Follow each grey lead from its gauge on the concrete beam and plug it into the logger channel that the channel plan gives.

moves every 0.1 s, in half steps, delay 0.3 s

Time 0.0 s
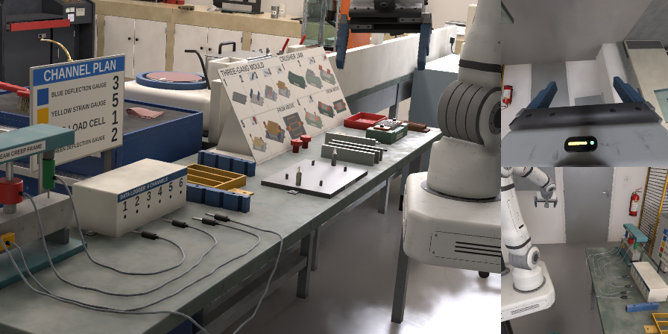C515 R555544559487568428596491474110e630476660

hold
R497500501
R487504501500500504500
R471512502505500510500
R451524504507500516500
R432532510511498521500
R414542518515498527500
R399550527518498531500
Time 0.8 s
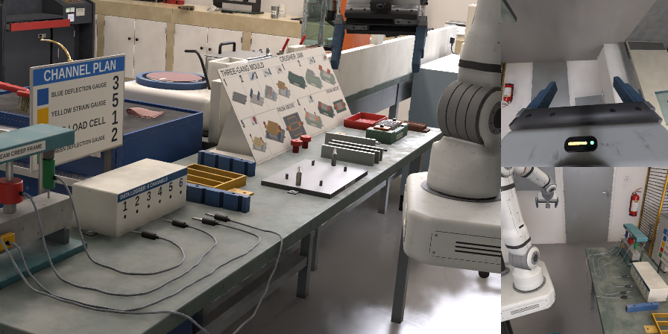C515 R551546559484569430596496474110e627475657

R387560535523496535500
R374570547530496540500
R366578561537494543500
R366586578542492540500
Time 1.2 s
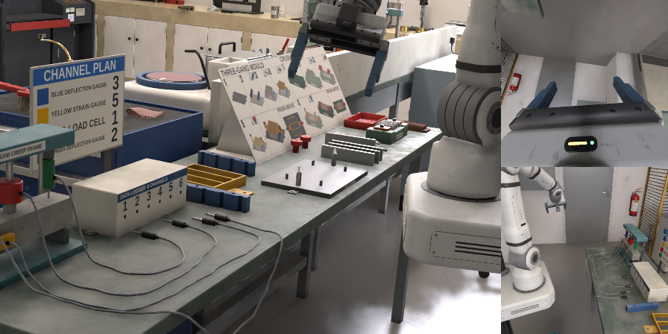C515 R531556563470572437595519477110e616475649

R366592594548490541500
R370600606554488538500
R380604620558486534500
R390606633562484529500
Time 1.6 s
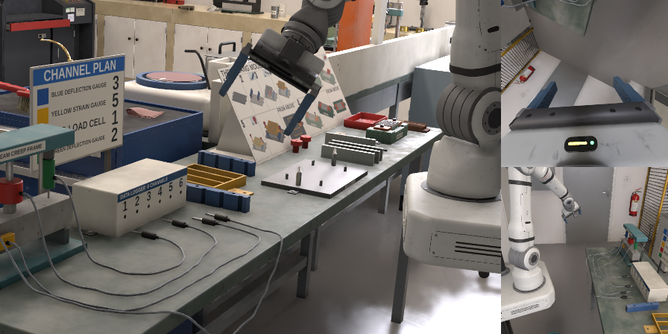C515 R503573578452575455586551493110e597478639

R406608641566482524500
R421608645567482520500
R436606647568482514500
R450600644565482509500
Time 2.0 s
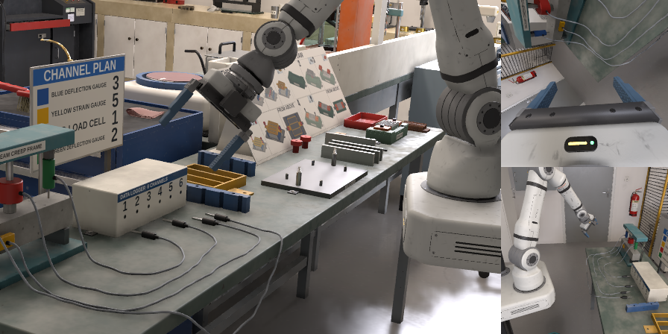C515 R480592600439576478572565524110e579484636

R465592637561484503500
R478584627558484499500
R489576616553484497500
R496568602547486495500
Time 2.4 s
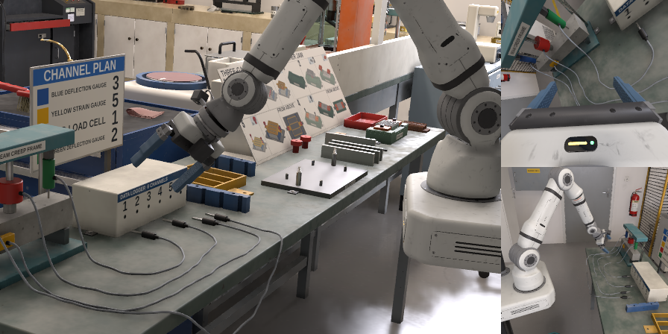C515 R465615630432573504559551563110e558496639

R500558586542490493500
R505546569535492494500
R507536552526494495500
R505524536517496496500
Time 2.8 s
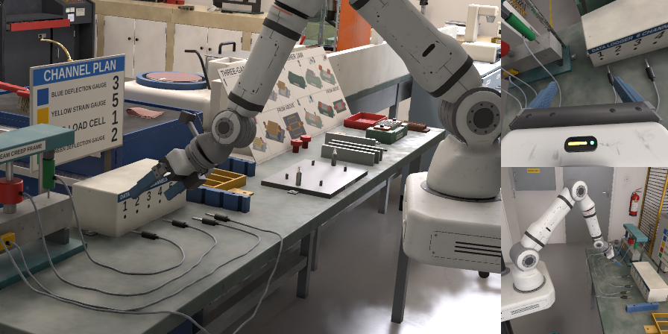C515 R461634658431568526549517585110e541511646

R503512520510498497500
hold
hold
hold
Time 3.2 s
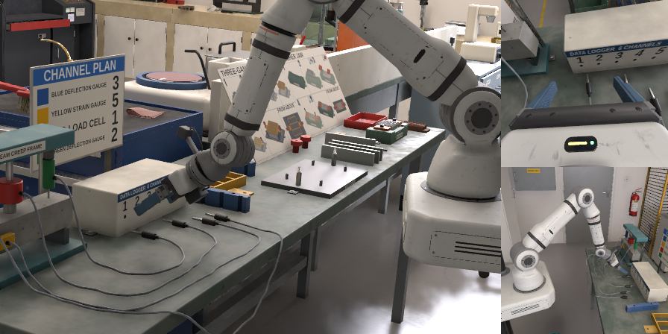C515 R462641668433566534545501589110e537516649

hold
R500510500500500500460
R499518502500500500460
R497524501500500500460
R497524501500500500460
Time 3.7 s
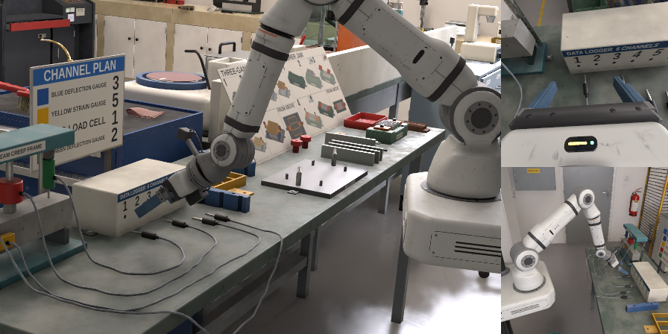C515 R462641668433565534545500589110e537517649

R498522499500500500460
R499522502500500500460
R499524502500500500460
R497524501500500500467
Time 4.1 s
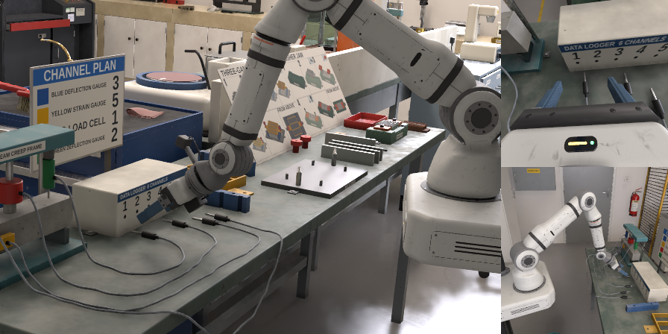C515 R462646669433565535545500589079e534521649

R497522501
R497522501
R499524502
R497522501
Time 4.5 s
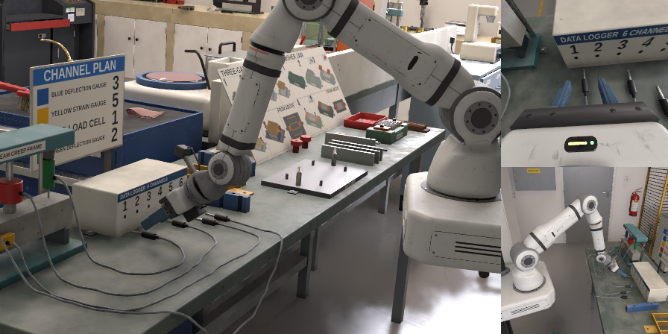C515 R461651669433565535545500589043e531525649

R496518500
R497514501500500500468
R497508503
R497502503
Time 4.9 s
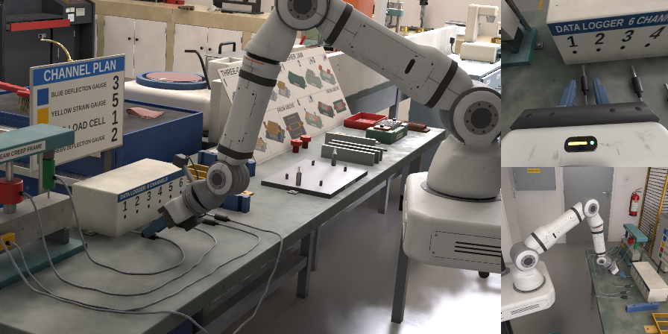C515 R461656669433565535545500589032e529529650

R497502503
hold
hold
hold
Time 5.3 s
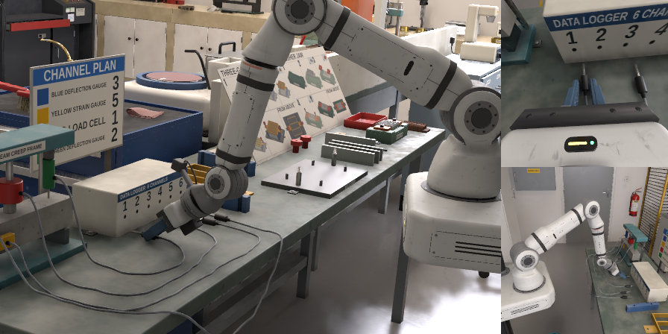C515 R460658669433565534545500589017e528531650

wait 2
R510490495
R522480494
R522466509
R519460529
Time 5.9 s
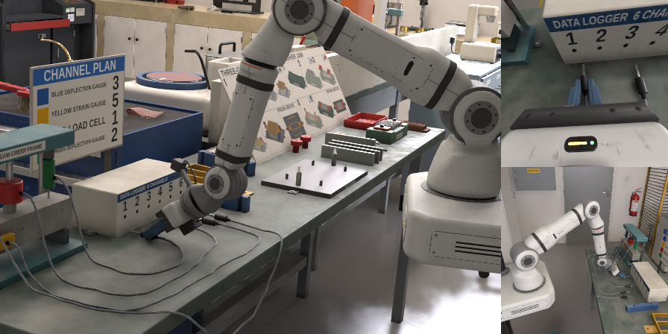C515 R460658670433565534545500589013e529530650

R511470537500498500500
R506486533
R501494520
hold
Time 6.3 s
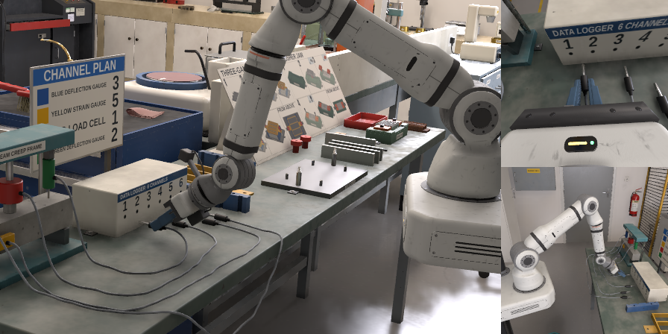C515 R464651673433565534545500589013e533523653

hold
hold
R495498502501500503500
R490498505
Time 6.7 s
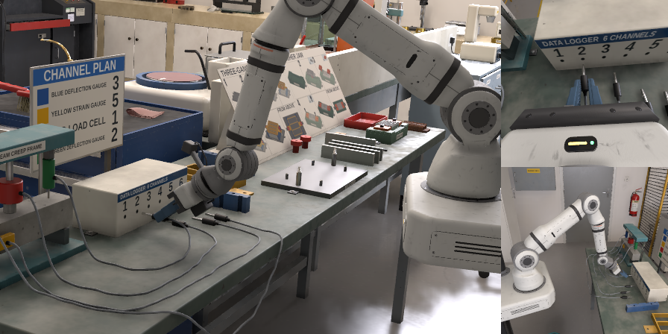C515 R464649676432565534545500589013e533522655

R487498506501500503500
R486498507
R486498509
R484498509
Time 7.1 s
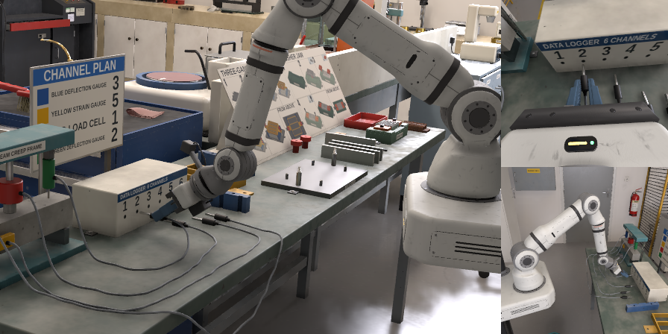C515 R463649677431564534545500589013e533523656

R481498510
R479498511
R476500512
R473500513
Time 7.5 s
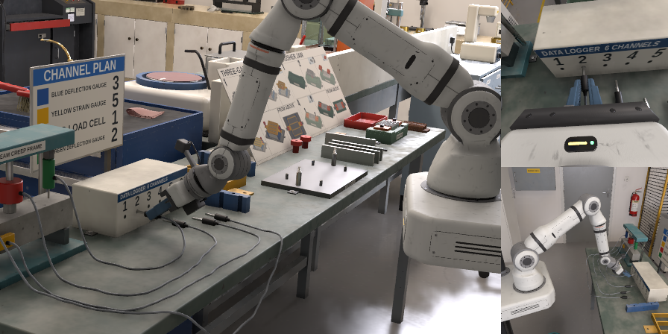C515 R459649679431564535545500589013e532524657

R473498513
R467498517
R476498512
hold
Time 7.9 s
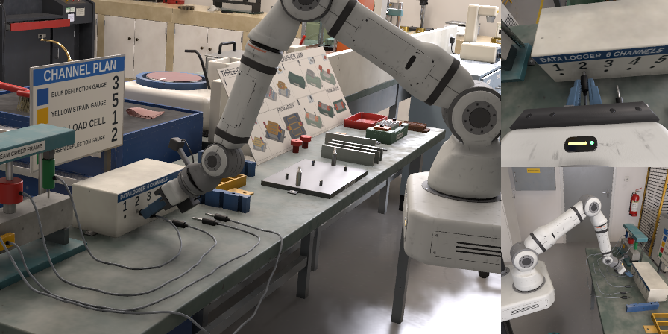C515 R457649680432565534544500590013e532525658

R491498505
R497498501
R501498498
R505498498
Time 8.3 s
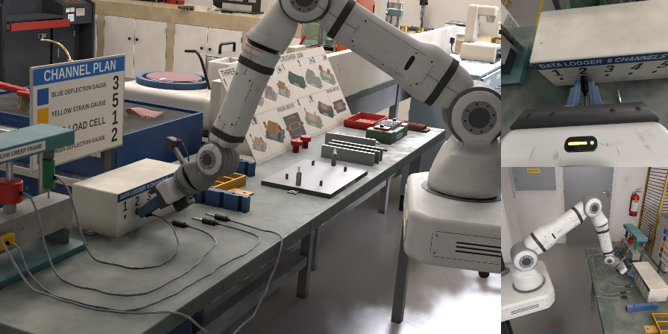C515 R455649681432565534544500590013e532525658

R506498496
hold
hold
R503498499500498500519
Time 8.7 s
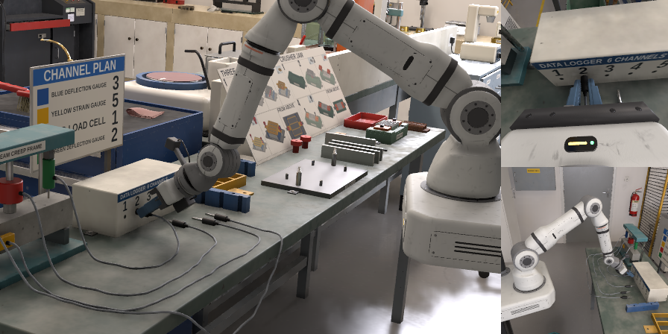C515 R455649681431564535545500589013e531525658

R500498500
hold
hold
hold
hold
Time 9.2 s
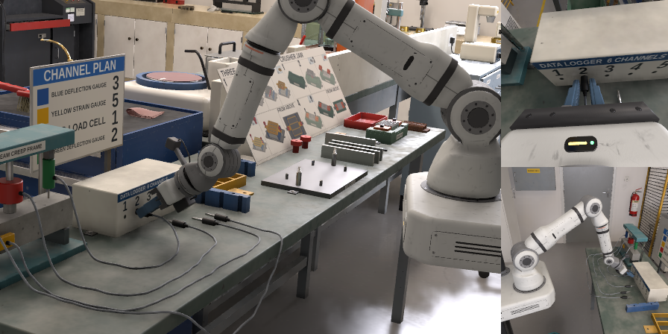C515 R455649681431564534544500590027e531525658

hold
R508482497
R519468495500502500500
R542470504500504500500
R560486517499504497500
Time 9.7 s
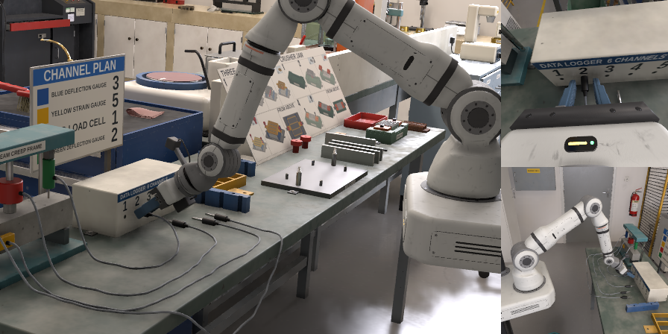C515 R455648681431564534544500590032e532524658

R571504532497506497500
R577516539497506497500
R565518532499506497500
R544514524
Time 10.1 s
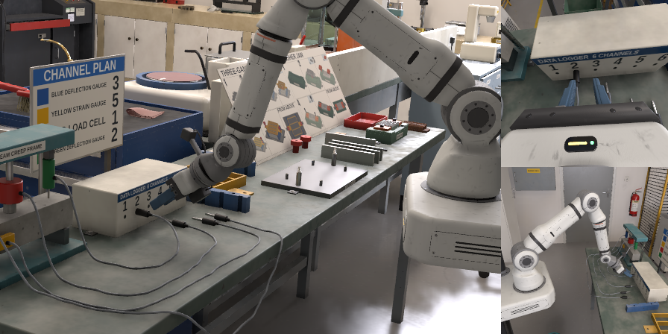C515 R467644684433565536547500588032e536518660

R522508511
R507502505
hold
hold
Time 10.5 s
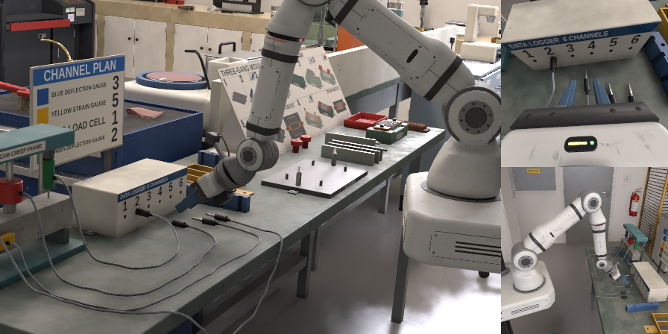C515 R477647690435566537549500587032e537518665

R495516502
R491532505
R489540506
R489538506
R491528505
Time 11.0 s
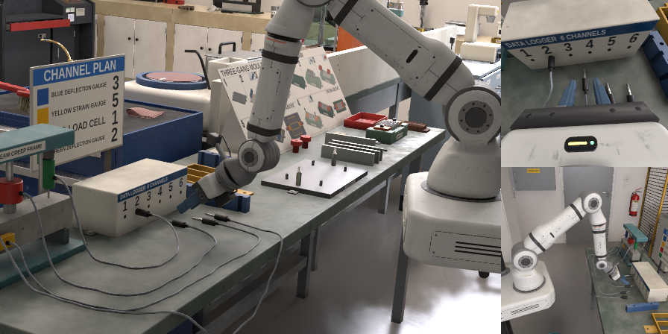C515 R477650690435566537549500587032e535521665

R497520503500500500468
R497510503
hold
R497502503
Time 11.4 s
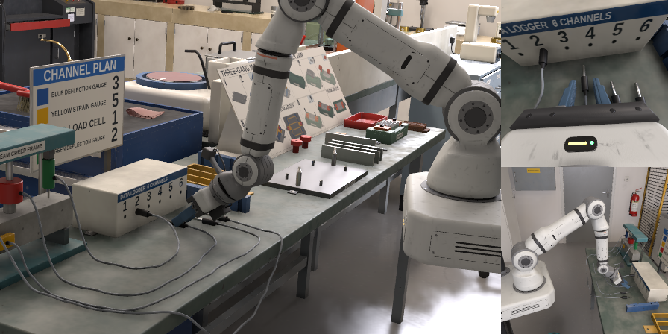C515 R474657691435566537549500587032e532527667

hold
hold
hold
hold
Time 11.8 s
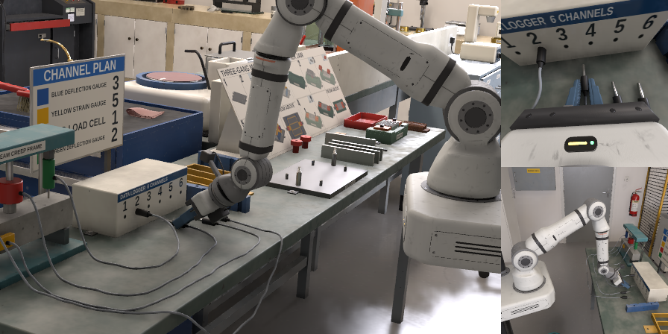C515 R474658692435566537549500587014e531528667

hold
R500484500
R501464498
R497442490
R492434477500498500500
R477452450
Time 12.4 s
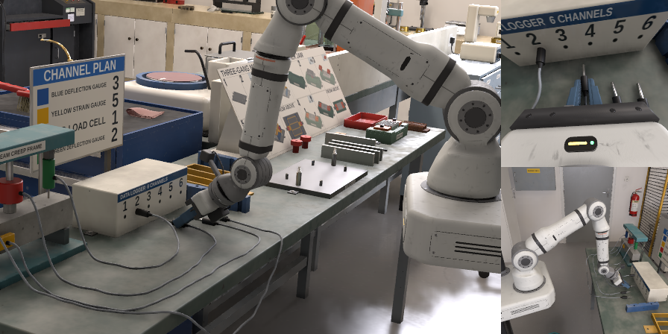C515 R474656692435566537549500587013e533524666

R465476426500496500500
R456492414500494500500
R458498417
R464508432500496500500
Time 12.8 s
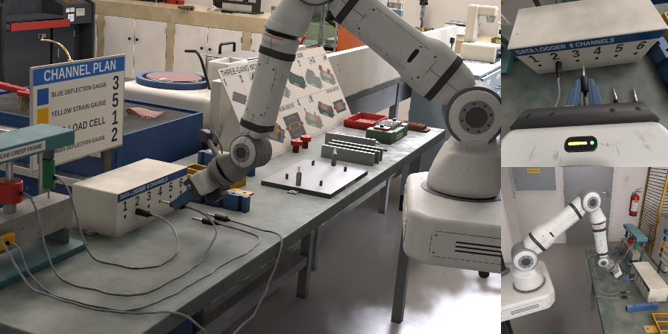C515 R471644684434566536548500588013e537517658

R470518451
R476524478
R484526496498498499500
R493516502
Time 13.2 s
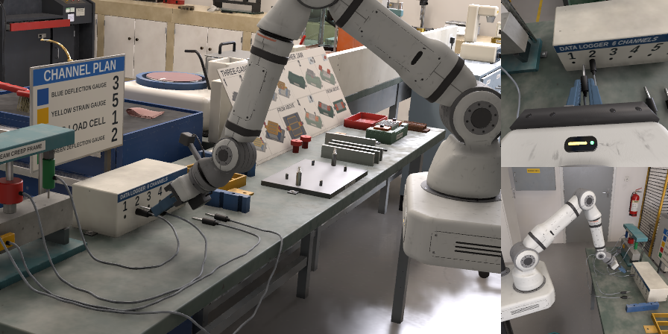C515 R462645668433566534545500589013e534520648

hold
R500498500
hold
hold
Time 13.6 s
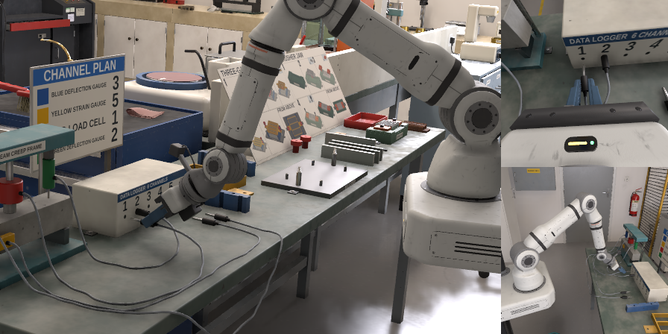C515 R459650666433567533544500590013e532523648

R495498502501502503500
R489498506
R486498507
R486498507
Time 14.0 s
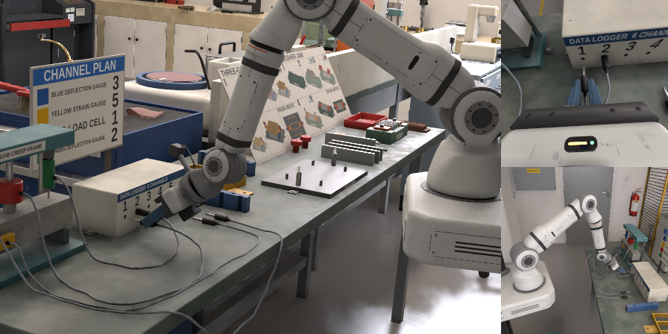C515 R459649666433566534545500589013e532524648

R486498507
R484500509
R481500510
R479500511
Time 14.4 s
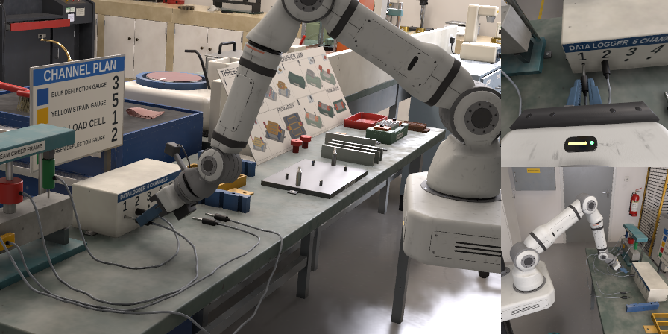C515 R456649668433566534545500589013e532525649

R478498513
R475500514
R473498513
R470500516
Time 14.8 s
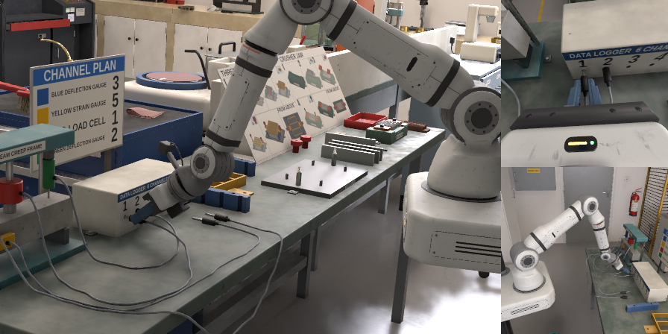C515 R452649670433566534545500589013e531526650

R478500513
R486498507
R490498505
R495498502
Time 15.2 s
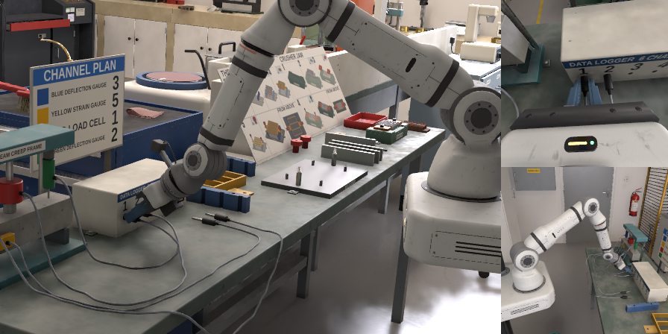C515 R449649671434567533545500589013e530527652

R500500500
R505498498
R505498498501500503500
hold
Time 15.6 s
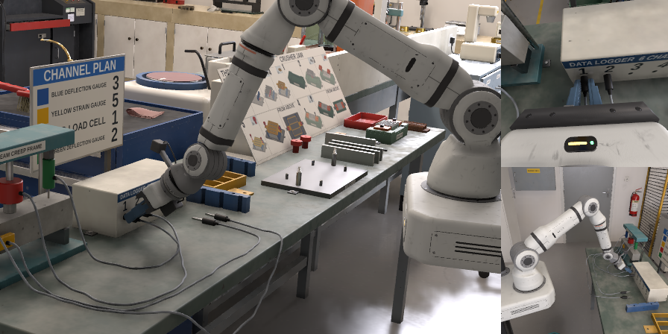C515 R449649671433566534545500589013e530527651

R505498498
hold
R505498498500500500519
R503498499
R500498500
hold
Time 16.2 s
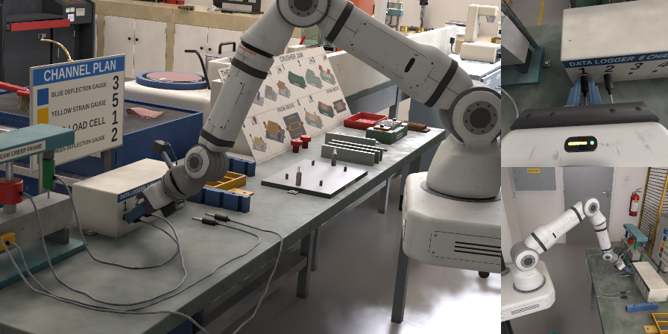C515 R449649671433566534545500589013e530527651

hold
hold
hold
hold
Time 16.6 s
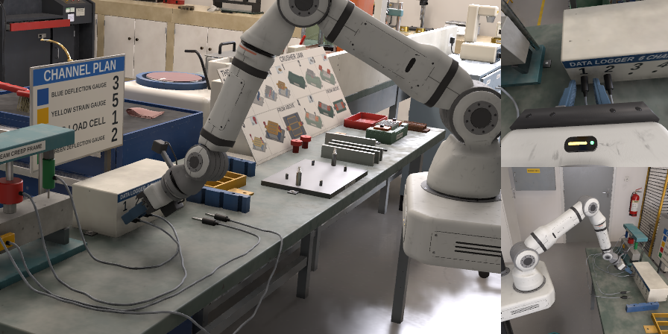C515 R449649671433566534545500589032e530527651

hold
R508484497
R517470496
R531466504
R545474516500502500500
R560488534500504500500
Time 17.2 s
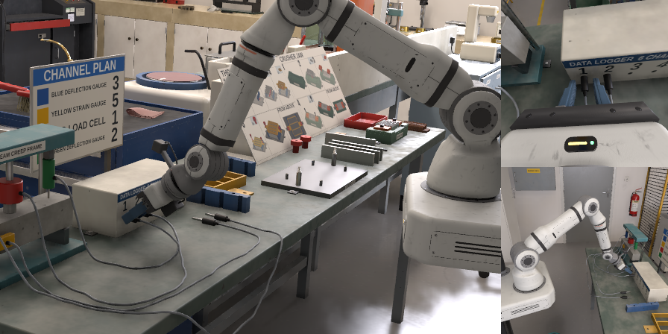C515 R450647671432566534545500589032e532524651

R571502549499504497500
R577508556499504497500
R576510558500504500500
R577510556500506500500
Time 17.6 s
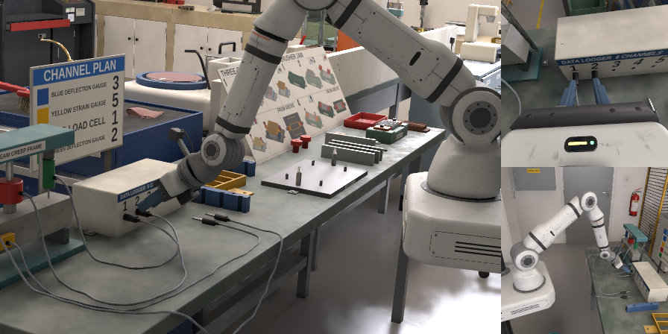C515 R461643676433566535547500588032e536517655

R577508556
R577508556499504497500
R577510556499506497500
R571510554
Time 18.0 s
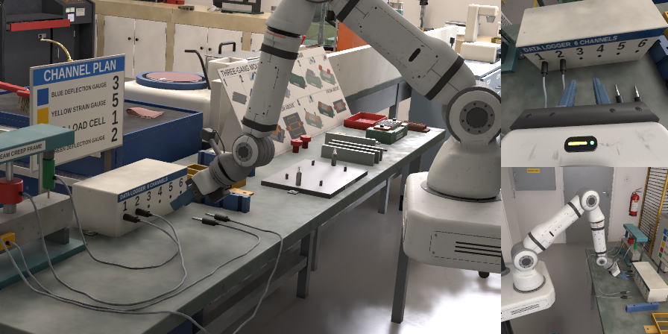C515 R478645688435566537550500587032e539515665

R565508547500504500500
R552506538500504500500
R535504525
R516502513
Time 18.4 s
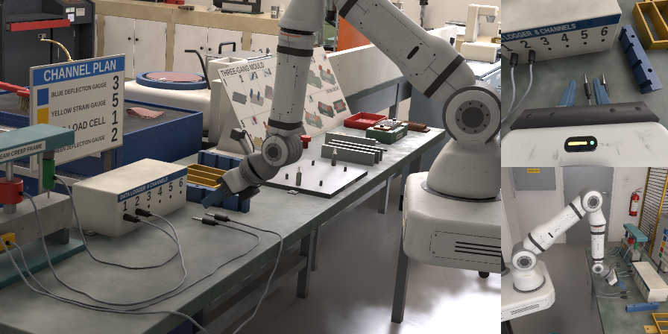C515 R494647700437567538552500585032e542515676

hold
hold
hold
R497516503
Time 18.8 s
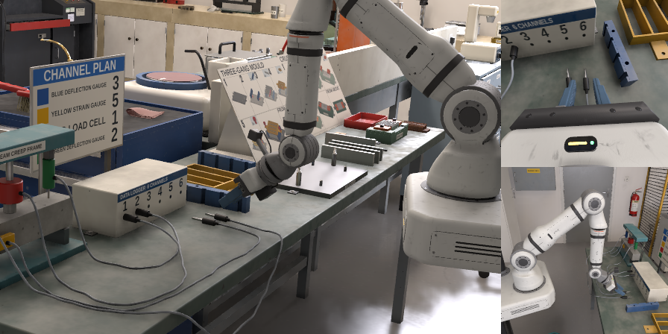C515 R500647705437567539553501585032e544515680

R493532508501500498500
R488540508
R488538508
R493530506
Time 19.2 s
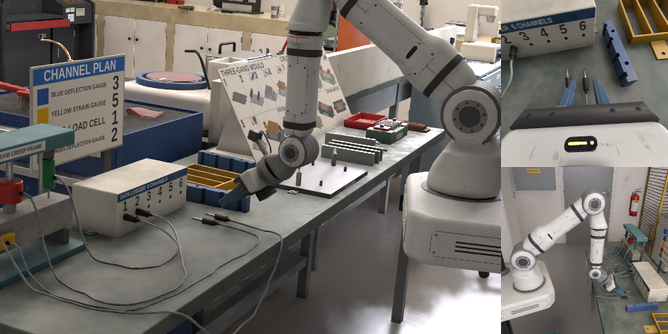C515 R500650705437567539553500585032e542518681

R497520503500500500468
R497510501
R497502503
hold
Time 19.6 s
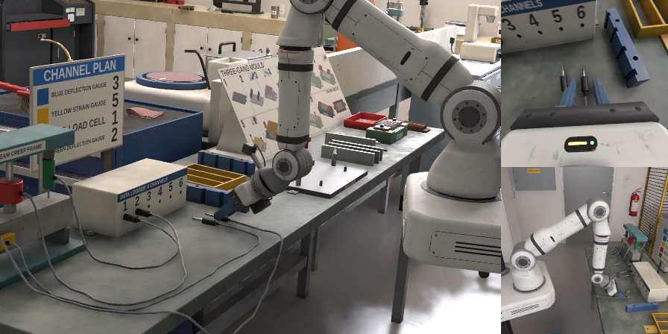C515 R498657707438568539553500585032e538525683

R499502504500502500500
hold
hold
hold
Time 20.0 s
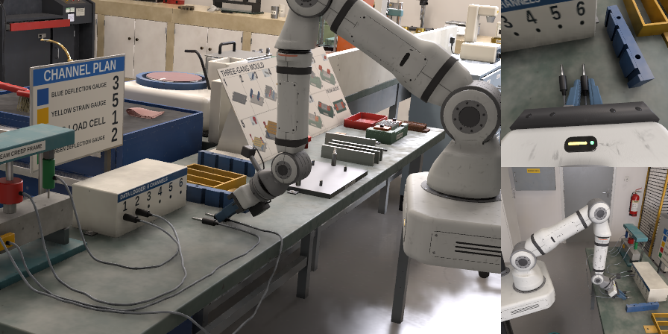C515 R497658707438568539553500585014e538525683

hold
hold
R494484498
R487468490500498500500
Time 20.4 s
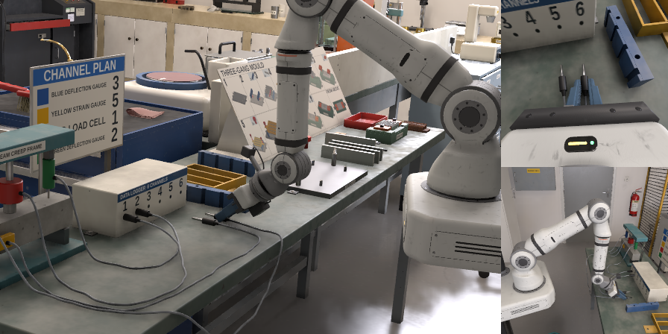C515 R497658707438567540554500584014e538525683

R467464470500496500500
R445474448500492500500
R428484437500492500500
R425490434500492500500
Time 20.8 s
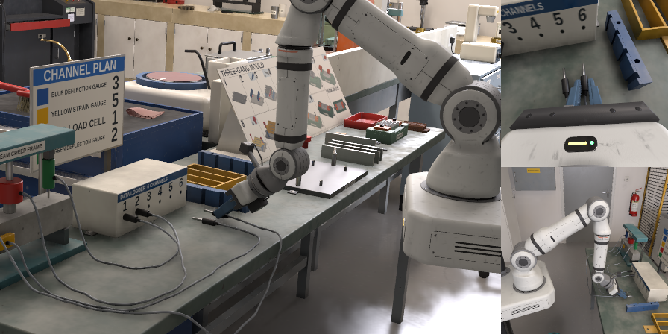C515 R495653706438568539553500585014e539520679

R428492437500490500500
R435494446500492500500
R449496471
R462498492498496499500
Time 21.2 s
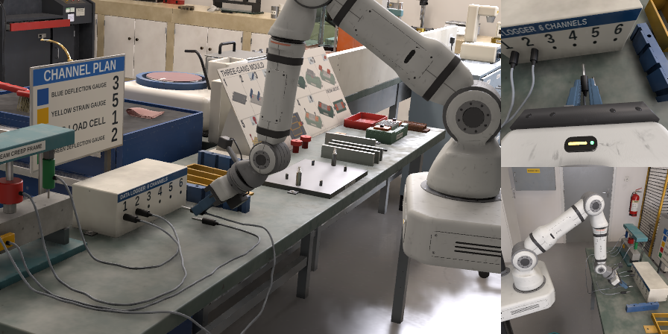C515 R480650692435568536548500588014e536519666

R480498503
hold
hold
hold
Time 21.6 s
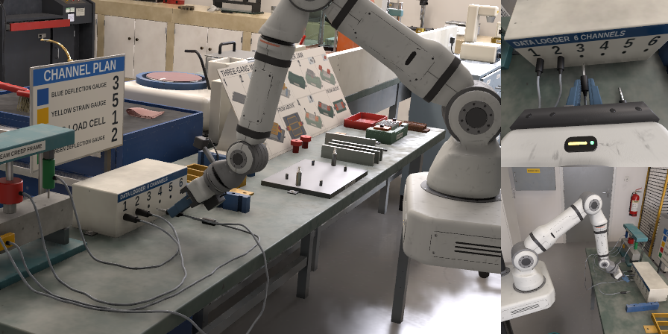C515 R470650687434568533544500590014e535520664

hold
hold
hold
hold
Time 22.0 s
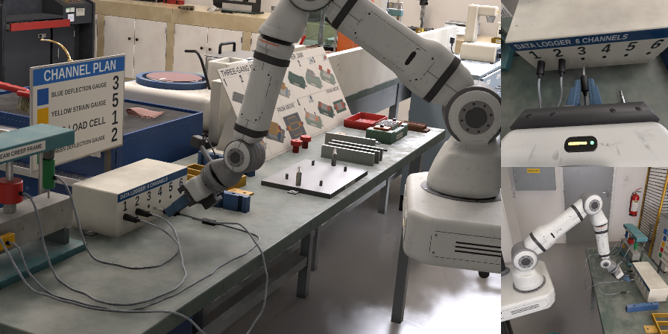C515 R469649687434568532544500590014e535520664

R495498502
R490496505501500503500
R487498506
R487498506
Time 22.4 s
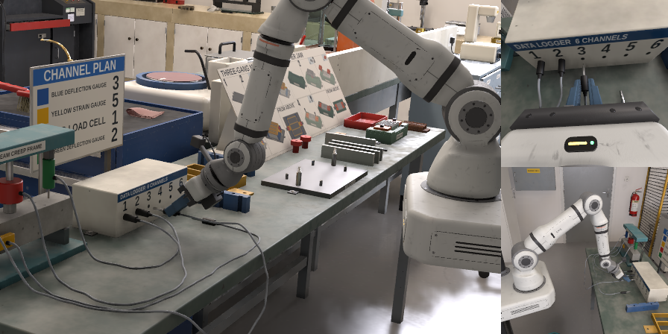C515 R469649687434568532544500590014e535520664

R486498507
R484500509
R480500512
R479498511
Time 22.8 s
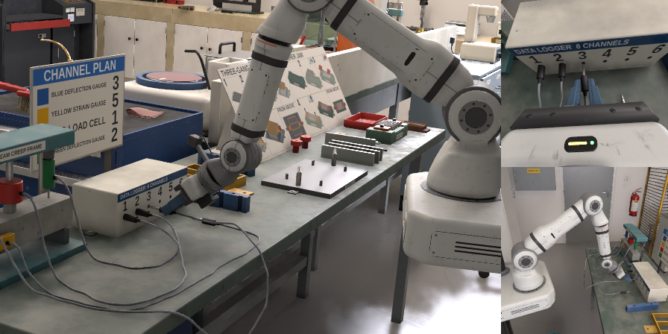C515 R466649688434567533544500590014e535521665

R476498512
R473500513
R473500513
R470500516
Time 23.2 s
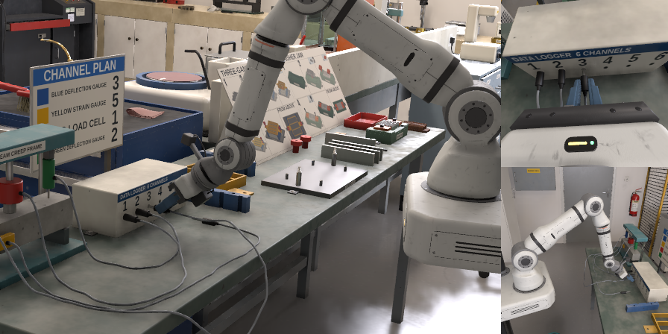C515 R463649690434568533544500590014e534522666

R479500511
hold
R489498506
R495498502
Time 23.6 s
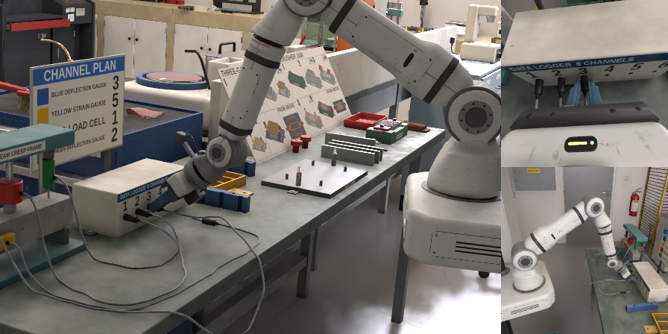C515 R460649691434568532544500590014e534523666

R500498500
R505498498
hold
hold
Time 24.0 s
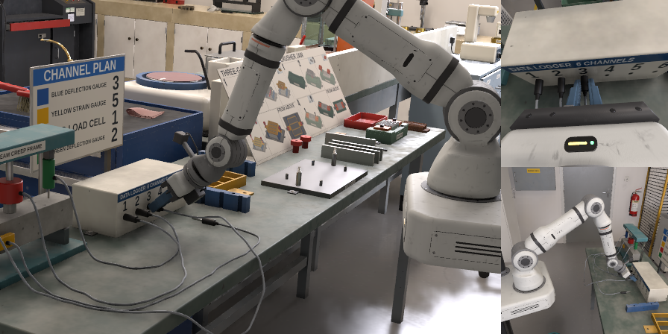C515 R460649691434568532544500590014e534523666

R503498499500500500518
R500498500
hold
hold
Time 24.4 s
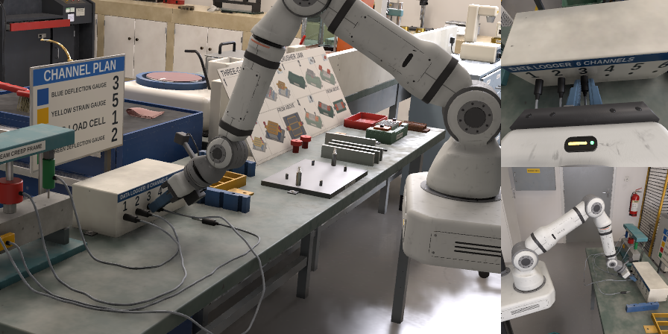C515 R460649691434567533544500590014e534523666

hold
hold
hold
R508484497
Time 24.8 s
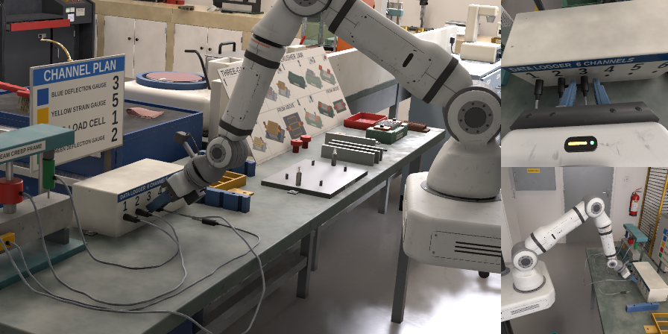C515 R460649691434567533544500590032e534523666

R520468493
R540468496
R559480504
R578496514
R591510519
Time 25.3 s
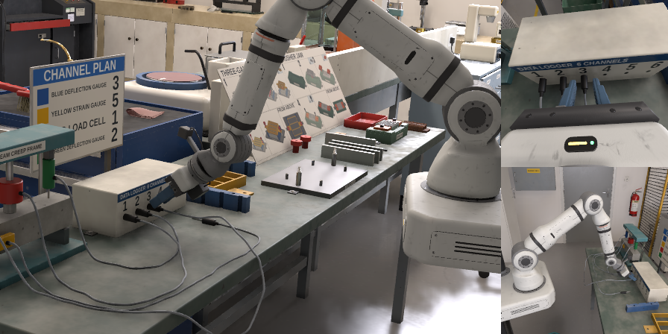C515 R464644691434567533544500590032e537518666

R593516520
R586518521
R567514516
R546508509
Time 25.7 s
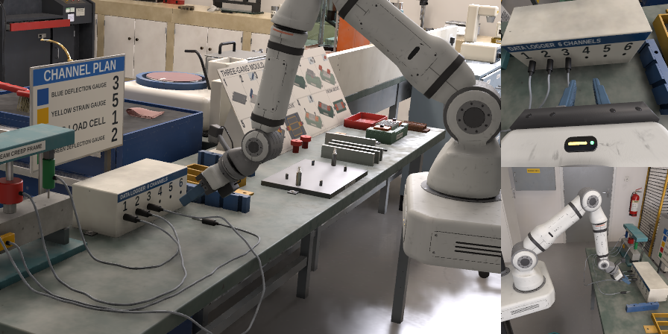C515 R483645694434567533544500590032e541514671

R524504505
hold
hold
hold
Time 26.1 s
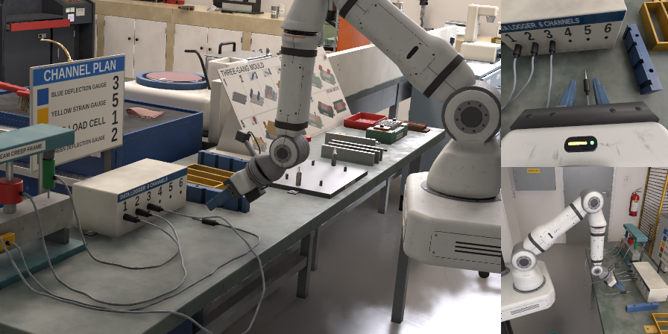C515 R494647697434567533544500590032e542515675

R495516502
R491532505
R489540506498498499500
R489538506
R493530506
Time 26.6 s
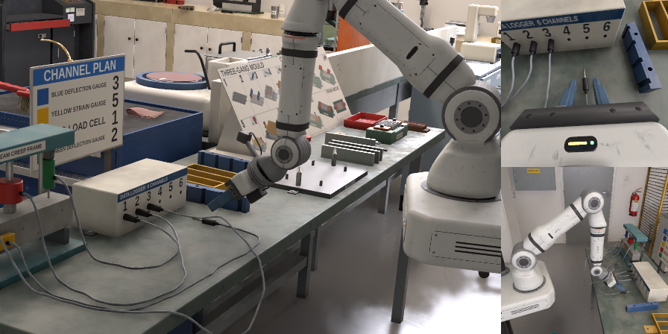C515 R493650697434567533544500590032e540518676

R495520502500500500468
R497510501
R497502503
hold
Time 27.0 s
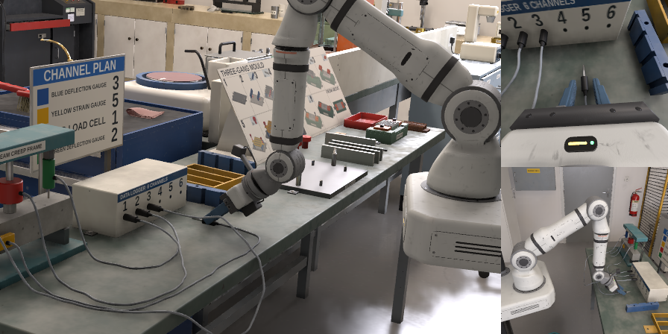C515 R491656698434568532544501590032e537524678

hold
hold
hold
hold
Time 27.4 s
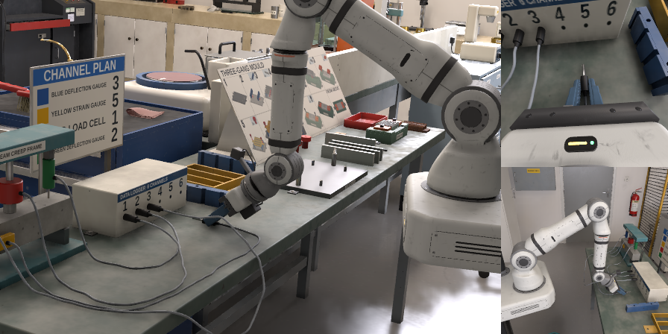C515 R491658699434568532544501590014e536525678

hold
R495482502
R488464508
R473460526500502500500
R458468541
R455482538
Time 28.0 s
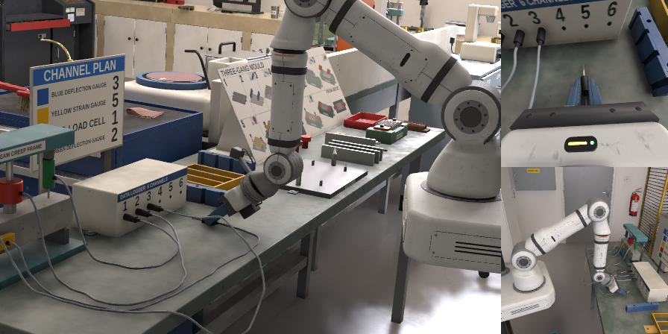C515 R490656699434568532544501590014e537524678

R466490527
R482496512
hold
hold
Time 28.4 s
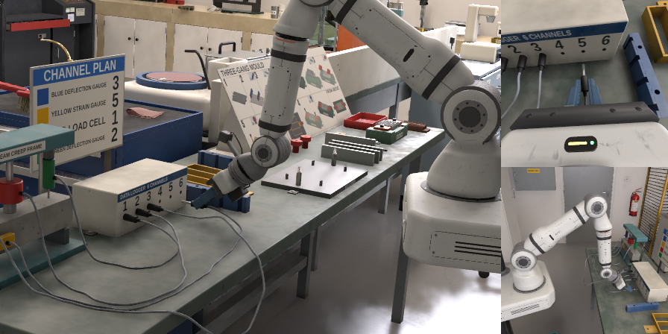C515 R481650706434568532544501590014e541519680

hold
R495498502
R490496505
R487498506
R486498507
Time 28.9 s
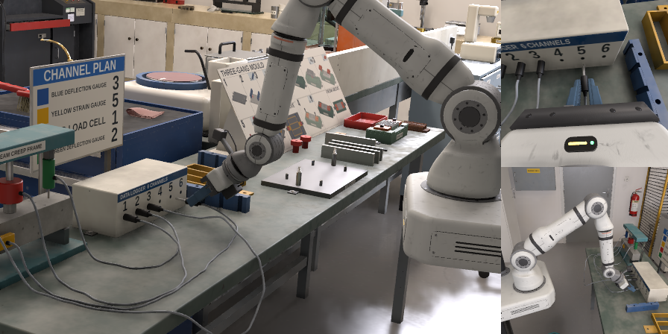C515 R480649707434568532544501590014e541519681

R484500507
R484500509
R481498510
R480498512
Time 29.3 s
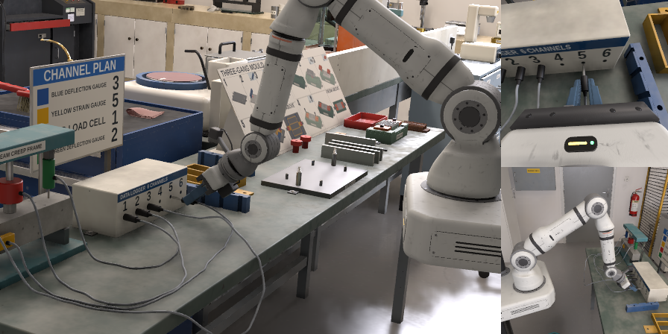C515 R477649709434568532544501590014e540520681

R478498513
R473500515
R473498515
R467500517
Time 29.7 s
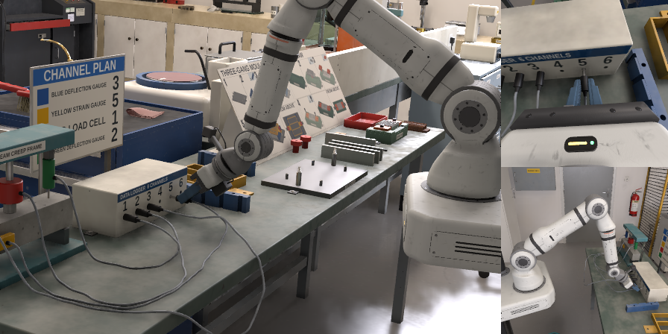C515 R473649711434568532544501590014e540521681

hold
hold
R491498505
R497498503
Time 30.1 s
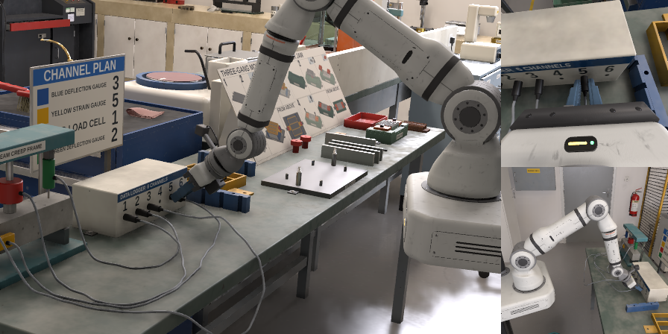C515 R470649712435569532544501590014e539522682

R500498500
R505498498
hold
hold
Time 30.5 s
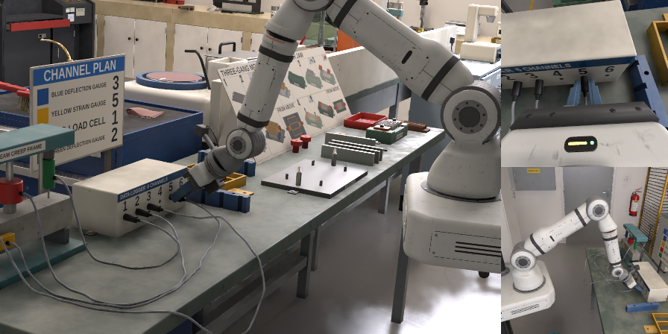C515 R470649712435569532544501590014e539522682

R503498499500500500518
R500498500
hold
hold
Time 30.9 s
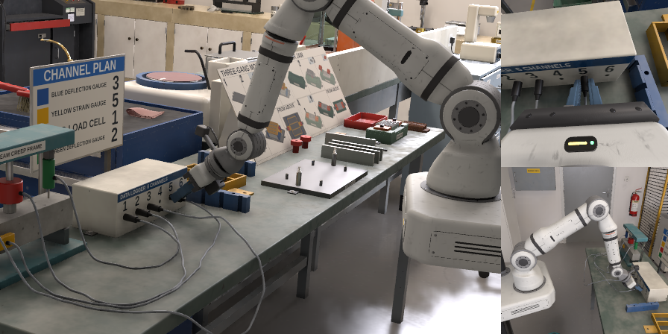C515 R470649712434568532544501590014e539522682

hold
R502496501
R508482497
R516466491500500500538
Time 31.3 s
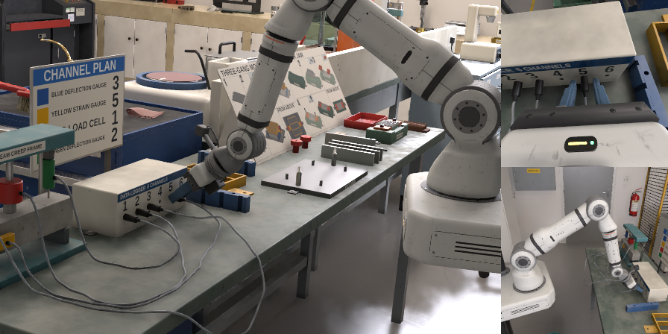C515 R470649712434568532544501590032e539522682

R530452484
R541446478
R554440472
R564436467
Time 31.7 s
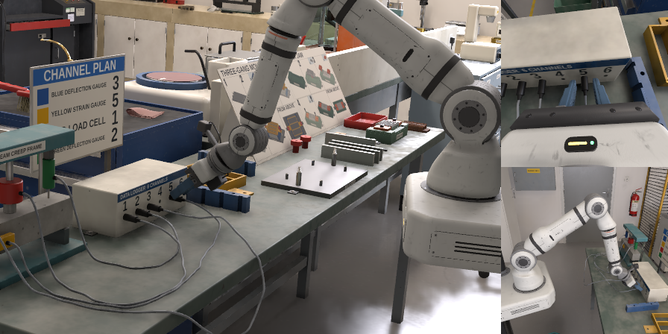C515 R472644711434568532544501590032e543515680

R567436466
R563442467
R549456474
R533470483
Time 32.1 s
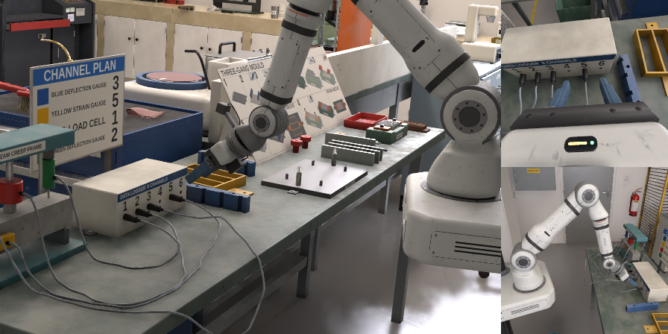C515 R485631705434568532544501590066e555501674

R516484493
R505494498
hold
hold
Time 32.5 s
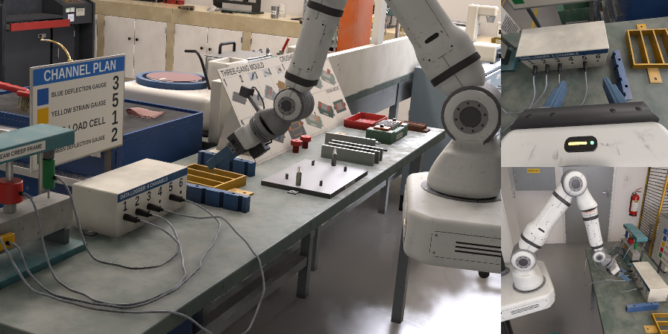C515 R494622700434568532544501590070e563494671

hold
hold
hold
hold
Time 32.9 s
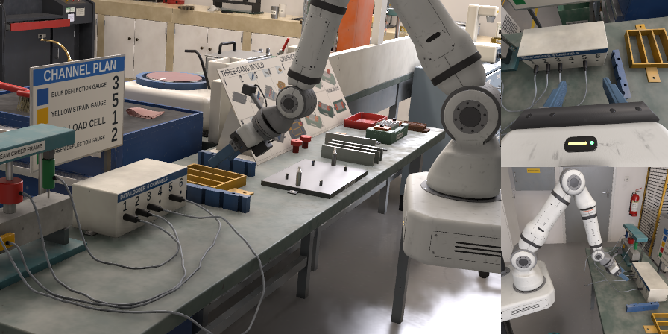C515 R495622700434568532544501590070e563494670

hold
hold
hold
hold
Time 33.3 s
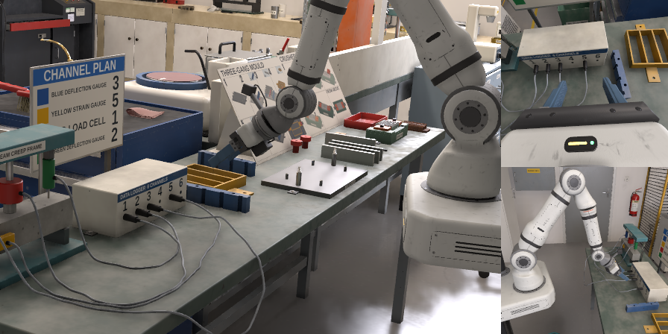C515 R495622700434568532544501590070e563494670

done
